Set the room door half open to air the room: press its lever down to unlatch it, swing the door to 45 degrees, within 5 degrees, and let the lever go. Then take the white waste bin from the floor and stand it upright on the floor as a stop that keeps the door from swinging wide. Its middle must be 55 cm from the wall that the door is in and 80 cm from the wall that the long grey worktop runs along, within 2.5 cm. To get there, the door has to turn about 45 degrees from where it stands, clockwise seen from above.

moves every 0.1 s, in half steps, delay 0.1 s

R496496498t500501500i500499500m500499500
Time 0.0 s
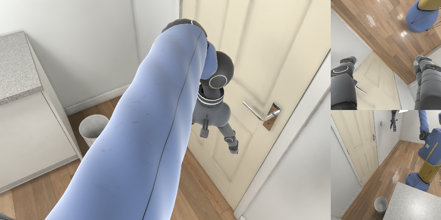C549 R524643346500600500404500527152t500408677i515590678m485590678e481545242

R499500508501500502500t500509500i500491500m500491500
R503506525506500505500t500512500i500488500m500488500
R510514545511500509500t500511499i500489499m500489499
R515520561514500512500t500508499i500490499m500490499
R518528579519500516500t500507500i500489500m500489500
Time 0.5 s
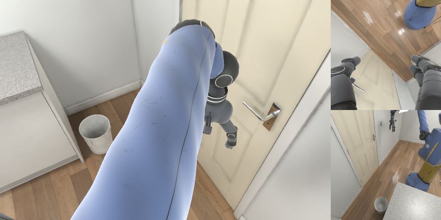C549 R526645353496600505404494527133t500421677i515577678m485577678e485548243

R521534593524502519500t500506500i500488500m500488500
R524540604528504524500t500506500i500488500m500488500
R526542610529504526500t500507500i500488500m500488500
R527546612533504528500t500508500i500488500m500488500
R527550612534508530500t500508500i500488500m500488500
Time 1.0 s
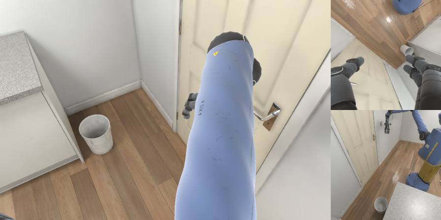C549 R532656380476594525408470525105t500431677i515559678m485559678e505566251

R530554609537510530500t500509500i500488500m500488500
R532556608537514530500t500509500i500488500m500488500
R530558602538516529500t500510500i500488500m500488500e568656502
R527558592538518529500t500510500i500495500m500495500e557658493
R525554581539520526500t500510500i500495500m500495500
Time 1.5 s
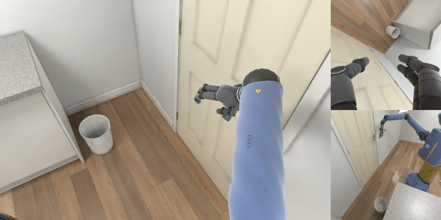C549 R541671408457573553422440520073t500445677i515541678m485541678e526600256

R524554574539524523500t500512500i500496500m500496500
R523554565540528520500t500512500
R523550552539528519500t500506499i500493499m500493499
R521546542538530514500t500502500i500499500m500499500
R516542533537530513500t500502500i500501500m500501500e498672467
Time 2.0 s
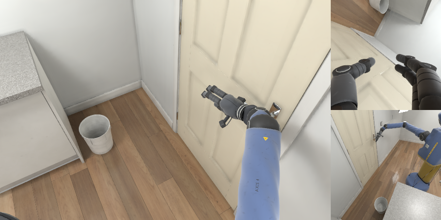C549 R548685426460544581439422512052t500460676i515535678m485535678e534638252

R515538524534530512500e488660469
R516534515531530509500e479642468
R516534508536532508500e472636466
R519538499539536509500e463636460
R520534490540538510500e451652464
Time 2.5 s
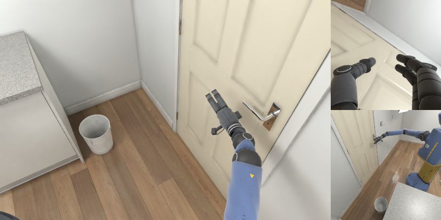C549 R554695431481515597448414503053t500462677i515537678m485537678e531675244

R520528483539540509500
R521522475537540510500
R521516465538540512500
R523508456538542514500
R525504449535544514500
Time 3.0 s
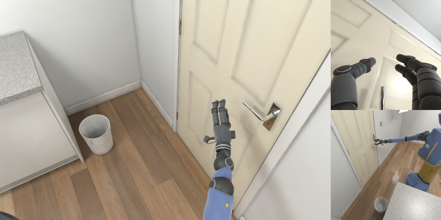C549 R562702425515483597455411491053t500462677i515537678m485537678e516713237

R526492444533542515500e412630508
R526486441531540515500
R524482445527536513500
R522480449523532511500
R516478458519524509500
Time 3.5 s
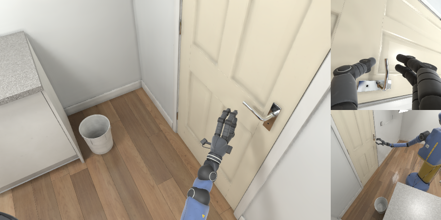C549 R570700410548465580462409483053t500462677i515537678m485537678e495743238

R514480468515520507500
R507486480510514503500
R502490489
R499490496503504500500
R498492497
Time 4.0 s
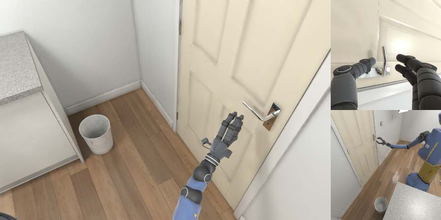C549 R573698403559460570463409480053t500462677i515537678m485537678e487753242

hold
hold
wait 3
R496492498
hold
hold
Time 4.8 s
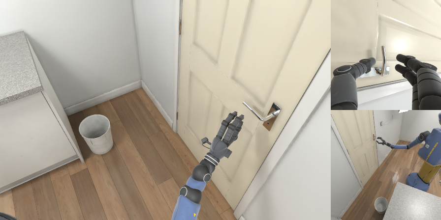C549 R573697403560460570463409479053t500462677i515537678m485537678e486753242

hold
R511490512t500505500i500495500m500495500
R526484526
R540478540t500505500e533484545
R544476547t500505500i500495500m500495500
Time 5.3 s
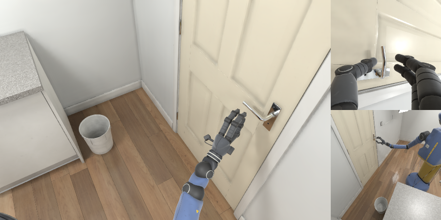C549 R577695407560460569463409479045t500466677i515533678m485533678e488753246

R544472547t500505500i500495500m500495500
R539472543t500505500
R529476533t500505500i500496500m500496500
R519482523t500505500i500496500m500496500
R508488511t500505500i500496500m500496500
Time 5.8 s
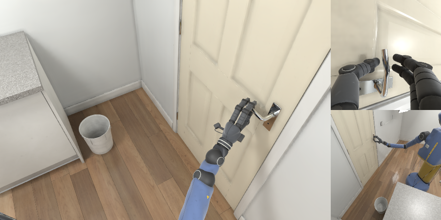C549 R588690418560460569463409479031t500473677i515527678m485527678e496749259

Rt500505500i500496500m500496500
Rt500505500i500496500m500496500
Rt500505500i500496500m500496500
Rt500505500i500496500m500496500
Rt500505500i500496500m500496500
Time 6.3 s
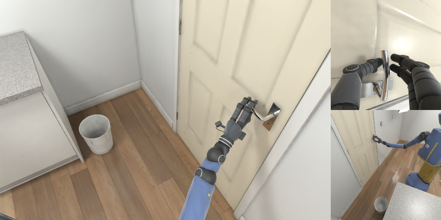C549 R589689419560460569463409479018t500481676i515521678m485521678e497748261

Rt500505500i500496500m500496500
Rt500505500i500496500m500496500
R499496498t500505500i500496500m500496500
Rt500505500i500496500m500496500
R497498500499500498500t500504500i500496500m500496500
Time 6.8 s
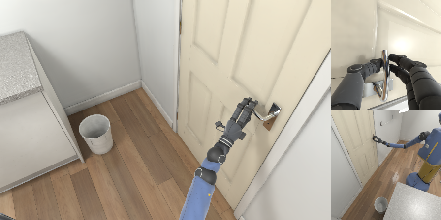C549 R589689419560460569463409479004t500489676i515515678m485515678e497748261

R496502498492500496500i500496500m500496500
R496506498486500491500t500499500i500495500m500495500
R498510497479500488500t500499500i500495500m500495500
R499516498475500486500i500500499m500495500
R499520496471500484500t500510496i500493496m500495497e536444454
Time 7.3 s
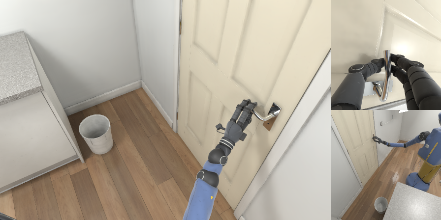C549 R589692419558465574458410490000t500490677i515512679m485509678e500744256

R501520494470498482500t500520490i500485493m500488494
R501520492469498481500t500527484i500477489m500483490
R500520490469500481500t500520488i500481491m500486492
R500518490469500481500t500521487i500481491m500484492
R499516488470500482500
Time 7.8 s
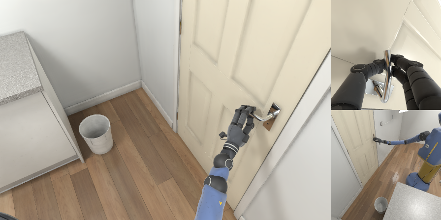C549 R590698418553477582444418513000t500497674i515508677m485506676e508729245

R499516488471500484500i500481491
R499512488473500487500m500484492
R502510489480500490500
R499506491487500492500t500520488i500482491
R490504490492502496500
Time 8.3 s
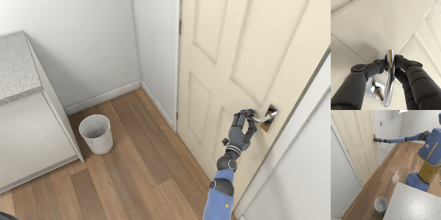C549 R590702416551489586435430530000t500498673i515507676m485506676e515715238

R481496487497504500500
R470496482500506500500e491508484
R457496479500506500500
R445494476500508500500t500519489i500483492m500485493
R434494471503512500500t500513492i500488494m500489495
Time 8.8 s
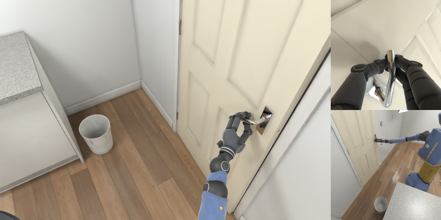C549 R584703413554491583436432535000t500498673i515507676m485506676e514715234

R423492469506514501500t500508496i500493497m500494498
R412490471512514503500t500502498i500497498m500498499e455566493
R399486474519516506500t500496501i500502501m500503501e441590511
R393482479526518508500t500496501m500504501e426618534
R394478484531518509500i500501500
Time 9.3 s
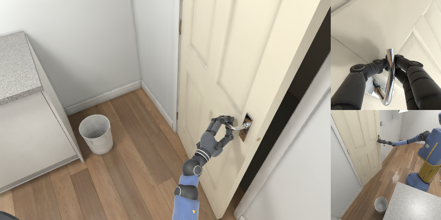C549 R563701406565486574443426536000t500495674i515509678m485508677e504729232

R402476488534516510500t500498501m500502501
R407474491536516508500t500507497i500492497m500495498
R410472492538516507500t500517491i500484493m500486494
R409472495538518504500t500523486i500478489m500480490e380610607
R408472496538518504500t500517490i500484492m500485493
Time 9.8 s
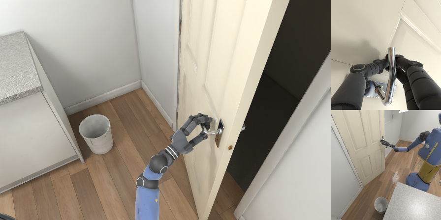C549 R539695403577473558454413520000t500498673i515508677m485507676e479762251

R405474495535518504500t500511494i500490495m500490496
R402474495534518502500t500505497i500495498m500495498
R402478498528518502500t500499500i500499500m500499500
R403482499522518499500t500494502i500503501m500504501e388542594
R407488501513518498500t500502499i500497499m500498499e401530582
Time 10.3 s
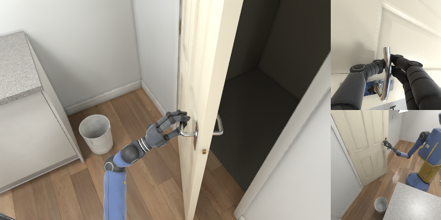C549 R515690402585462537459409502000t500496673i515508677m485507677e447782279

R412490505509518499500t500514493i500489495m500490495e409520572
R416492507504516499500t500524487i500482491m500482491e414514565
R422492508502514499500t500522487i500483491e421510558
R427496509502514499500m500484492e427508553
R433494510502514499500e427504549
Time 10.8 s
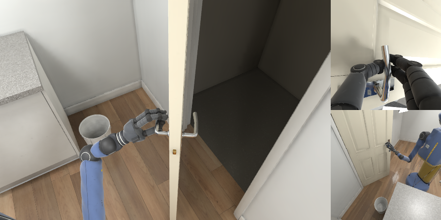C549 R494689404589461524458409504000t500498673i515506676m485506676e423788297

R438496510502512499500t500520488m500483492e407504543
R443496510502510499500t500516490i500486493m500486493e398502537
R447496509502510499500t500511494i500491496m500491496e419498532
R453496510502510499500t500506497i500495498m500495498
R460498510500508500500t500500499i500500499m500500501
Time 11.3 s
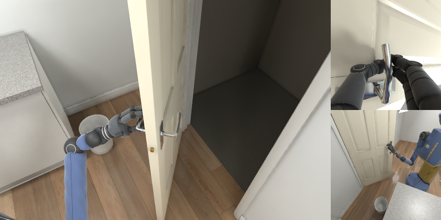C549 R479689407590460515459409508000t500498673i515506676m485506676e401789307

R464498509500506500500t500495502i500504502m500504502
R468496506500506500500i500504501
R472496506i500503501
R476496505500504500500t500499500i500500499m500501500e469496512
R482496503t500511494i500491496m500491496e464496509
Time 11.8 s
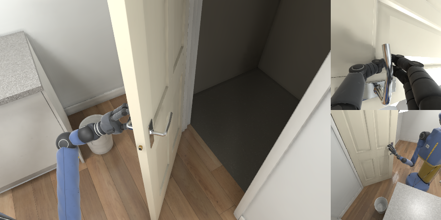C549 R471689409591460511459409510000t500493675i515510678m485510678e392787313

R487496502502502499500t500521488i500483492m500483491
R490498500t500522487i500482492m500482491
R494498499t500515492i500488495m500488495
Rt500508496i500493497m500493497
Rt500502498i500497499m500498499
Rt500497501i500502501m500502501
Rt500495502i500504502m500504502
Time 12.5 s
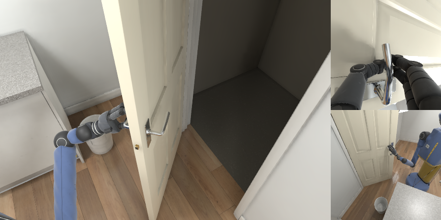C549 R469689410591460509459409510000t500497673i515507676m485507676e387787314

R494496499t500486503i500512502m500512502
R490496500t500475503i500521502m500521502
R488498501t500469502i500527501m500526501e509500506
R488498501t500476500m500520500e518500507
R491498501t500482500e514498505
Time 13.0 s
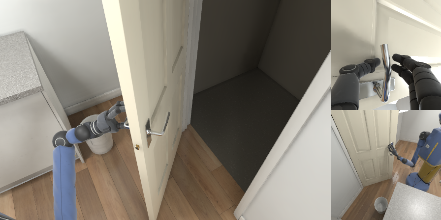C549 R467689410591460509459409510038t500470676i515531679m485530679e387787314

R491496501t500490499i500504499
R487496502t500499500
R481498501t500503501
R469502498t500504501m500499500e488500501
R453508497t500503500i500499500e495502496
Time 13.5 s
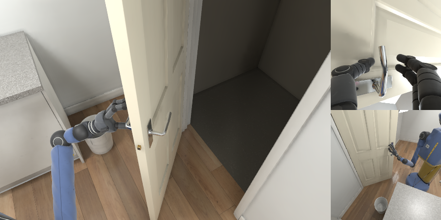C549 R464690411591460509459409510056t500459677i515538678m485538679e388787315

R439518505497496500500t500502500e506502491
R429530518496490501500e501504477
R427550536492476499500e481510447
R431564551487464499500e474516417
R438576560482458499500e496518406
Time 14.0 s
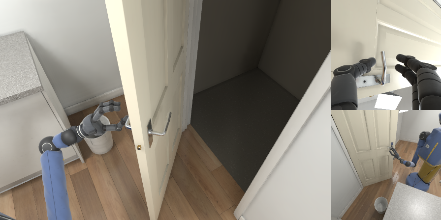C549 R448699416589461522458410509052t500462677i515537678m485537679e386788309

R444582566479456495500e531514410
R449588569478456497500e558514420
R452590570475456496500
R454590569473458497500
R452592567473462497500
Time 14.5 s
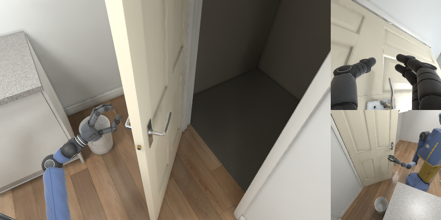C549 R435721435574467559453412510052t500462677i515537678m485537679e392791289

R452592567472464498500
R452592567472466498500
R454592566470470500500
R453594564468472501500
R452592563467474502500e539498513
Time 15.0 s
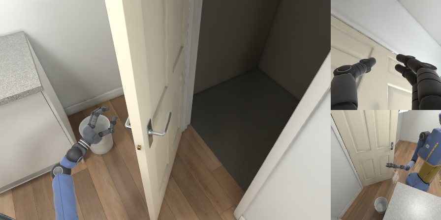C549 R422746453554485583449416517052t500462677i515537678m485537679e404792283

R452594563468476504500
R450594561466478505500
R451594558466478508500
R451592558466480508500
R451596558464482509500
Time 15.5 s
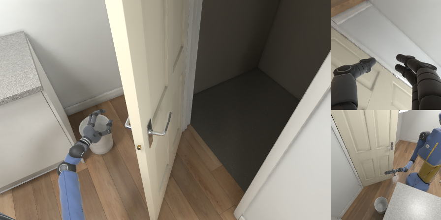C549 R410773469538511592448420531052t500462677i515537678m485537679e408791289

R450596557465484510500
R449596552465484513500
R448598551465486513500
R448598551466486515500
R447598549467486516500
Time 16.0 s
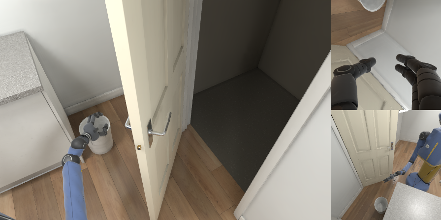C549 R396800483524541588451426547052t500462677i515537678m485537679e405790301

R449600545467488516500
R446600542467488516500e470486561
R447602539467488519500e476482565
R450602537470490520500
R451604531471490518500
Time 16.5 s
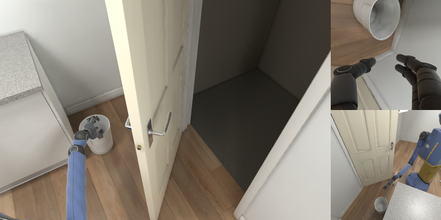C549 R383828494508566575457434562052t500462677i515537678m485537679e398787316

R450604527474490519500
R454600521476492518500e483476565
R462590513481494514500e497478557
R478576507485494511500
R486560501491496509500
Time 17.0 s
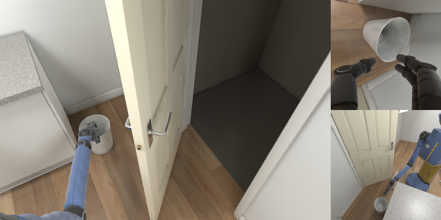C549 R371855499493579561462442572052t500462677i515537678m485537679e391781331

R492542499495498506500
R496528495497498502500
R499514498
hold
R500498500
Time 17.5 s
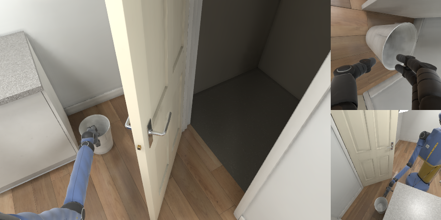C549 R369864499489581558462443573052t500462677i515537678m485537679e389779335

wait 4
R500498500
hold
R500498500
R500498500
hold
hold
R501510502
R503528508
R501546514
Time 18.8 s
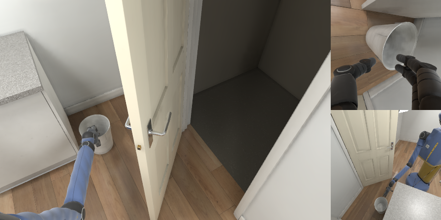C549 R370865499489581558462443573052t500462677i515537678m485537679e390779336

R497556520
R497560520
R495558521
R494554519
R494550519
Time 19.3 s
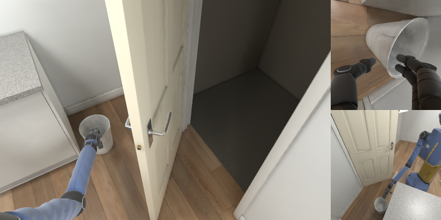C549 R370880504489581558463443573052t500462677i515537678m485537679e389773348

R497542517
R497530512
R496516505
hold
hold
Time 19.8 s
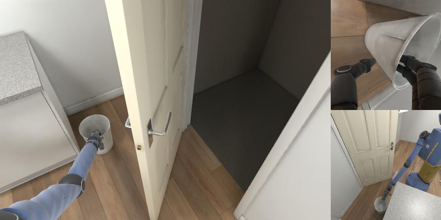C549 R368890508489581558463442573052t500462677i515537678m485537679e387763363

hold
Rt500502500i500498500m500497500
Rt500505500i500495500m500494500
Rt500505500
Rt500505500i500495500m500494500
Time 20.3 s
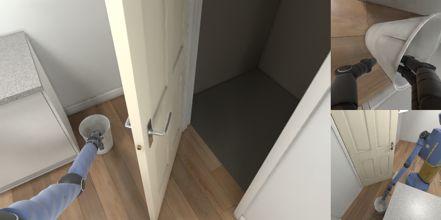C549 R368890508489581558463443573046t500465677i515534678m485533679e387763363

Rt500505500i500495500m500494500
Rt500505500i500495500m500494500
Rt500505500i500495500m500494500
Rt500505500i500495500m500494500
Rt500505500i500495500m500494500
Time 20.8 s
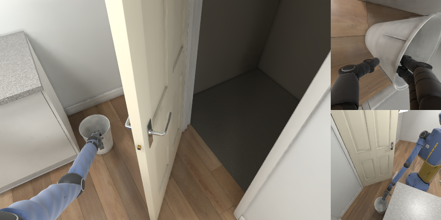C549 R368890508489581558463443573031t500472677i515527678m485525679e387763363

Rt500505500i500495500m500494500
Rt500505500i500495500m500494500
Rt500505500i500495500m500494499
Rt500505500i500495500m500494499
Rt500505500i500495500m500494500
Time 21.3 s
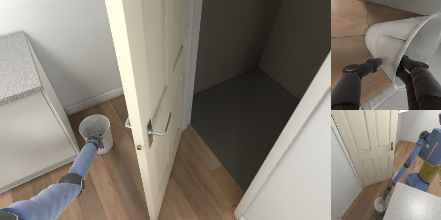C549 R368890508489581558463443573015t500480677i515519678m485516678e387763363

Rt500505500i500495500m500495500
Rt500505500i500495500m500501500
Rt500500499i500495500
Rt500499499i500495500
Ri500495500
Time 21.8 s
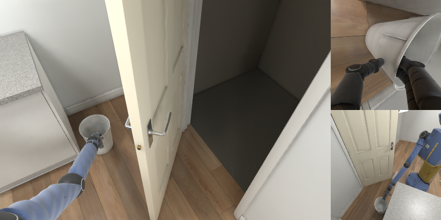C549 R368890508489581558462443573007t500484677i515513678m485515679e387763363

Rt500509497i500495497m500493497
Rt500519492i500488494m500485494
Rt500528486i500481489m500478490
Ri500480489
R500488500503500500500i500480490
R502476499507500502500
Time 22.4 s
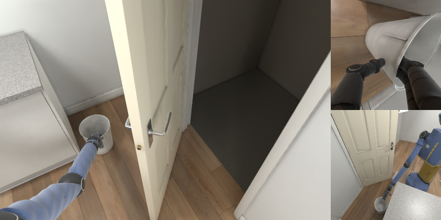C549 R368890508490581558462443573001t500488675i515510677m485513677e387763363

R504468495512500506500m500479490
R509466491514500509500m500478490
R526458481514502509500
R546456469511502505500
R566466452507504502500
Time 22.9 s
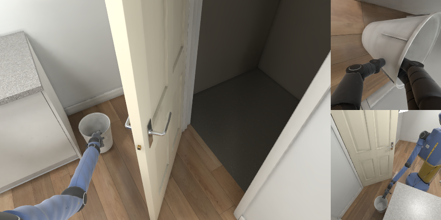C549 R373882506487576564466436569002t500488675i515511677m485514678e390772350

R575474443506506501500
R581484431504506502500
R583490427504506502500
R579494425504506502500
R574496421503506500500t500524488m500476488
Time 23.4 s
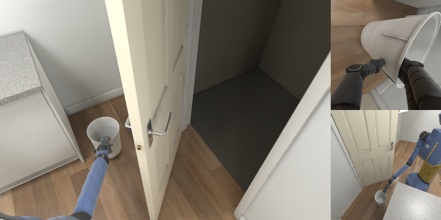C549 R392877489489575565469435570002t500488675i515511678m485514678e399783326

R572498415503506500500e521524410
R569500415504506502500e518520410
R565504413504506502500e521518413
R561506414503506500500e520514416
R551508418e518510423
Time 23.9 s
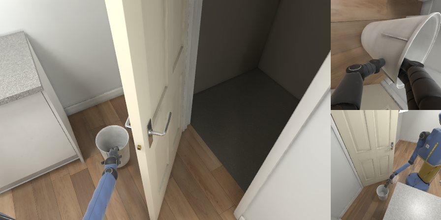C549 R411878467493575566473435571002t500488675i515511678m485514678e405789303

R541508428503504500500
R534512438
R524512448
R517514463503502500500
R512516476
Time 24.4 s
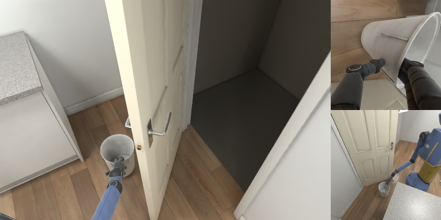C549 R420881450495575566475435572002t500488675i515511678m485514678e408791286

R503510488
R501502494504500502500
hold
hold
hold
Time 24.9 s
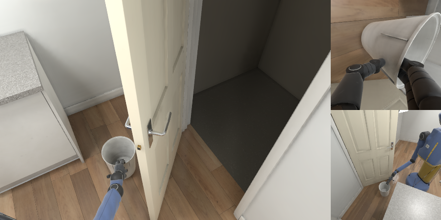C549 R421884447495574567476434571002t500488675i515511678m485514678e409791283

hold
hold
R498494501
hold
hold
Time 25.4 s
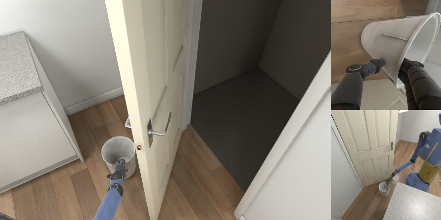C549 R421884448495574567476434571002t500488675i515511678m485514678e409791283

hold
R500504500504500499500
R500514500503500498500
R500518500
R500516500
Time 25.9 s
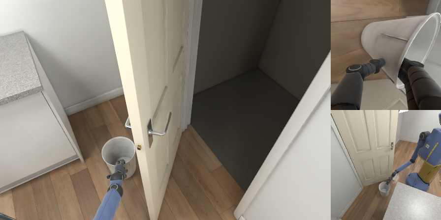C549 R421886448496574567475435571002t500488675i515511678m485514678e409791284

R502514499t500523488m500475487
R499510498
hold
R499498498
hold
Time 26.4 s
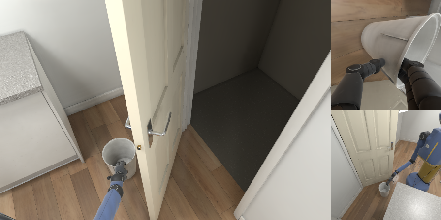C549 R421890448496574567475435571002t500488675i515511678m485514678e409791286

hold
hold
R500496500500500497500t500518492i500485493m500481491
Rt500506497i500495498m500493497
Rt500499500i500501500m500501500
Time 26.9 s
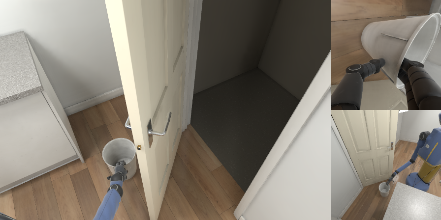C549 R421890448497575566474436572002t500488675i515511678m485514678e409791286

Rt500498500i500502500m500502500
Rt500497500i500503500m500503500
R499498498501500502500t500496500i500503499m500503499
Rt500487501i500514500m500511500
Rt500478501i500521500m500518500
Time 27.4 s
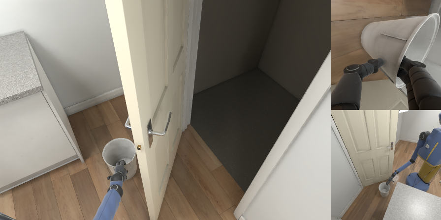C549 R421890448496575567474435571011t500482675i515515678m485518678e409791286

Rt500478501i500523500m500521500
Ri500516500
hold
hold
R499494498
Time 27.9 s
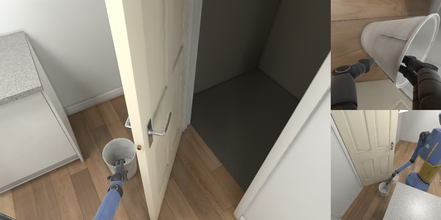C549 R421890448496574567474435571059t500459677i515540678m485540678e409791286

R501478494
R501460487
R501440482
R499426478
R501412474
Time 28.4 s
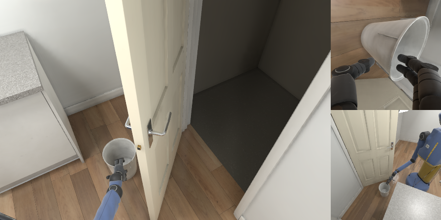C549 R421881445496574567474435571059t500458677i515540678m485541678e409791281

R500404470
R503402470e496500454
R503408473
R499420476
R503434480
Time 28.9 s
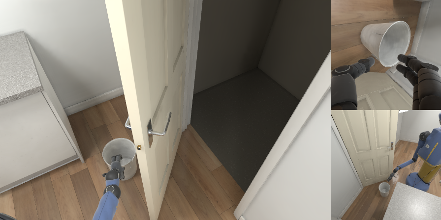C549 R422857438496575567474435571059t500458677i515540678m485541678e409791268

R501452484
R500464490
R499478496
hold
hold
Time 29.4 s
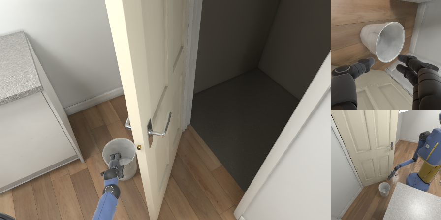C549 R422848435496574567474435571059t500458677i515540678m485541678e409791264

hold
hold
hold
hold
hold
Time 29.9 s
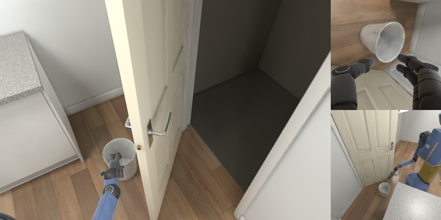C549 R422848435496574567474435571059t500458677i515540678m485541678e409791264

hold
hold
hold
hold
hold
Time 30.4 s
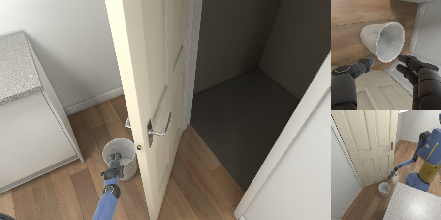C549 R422848435496574567474435571059t500458677i515540678m485541678e409791264

done
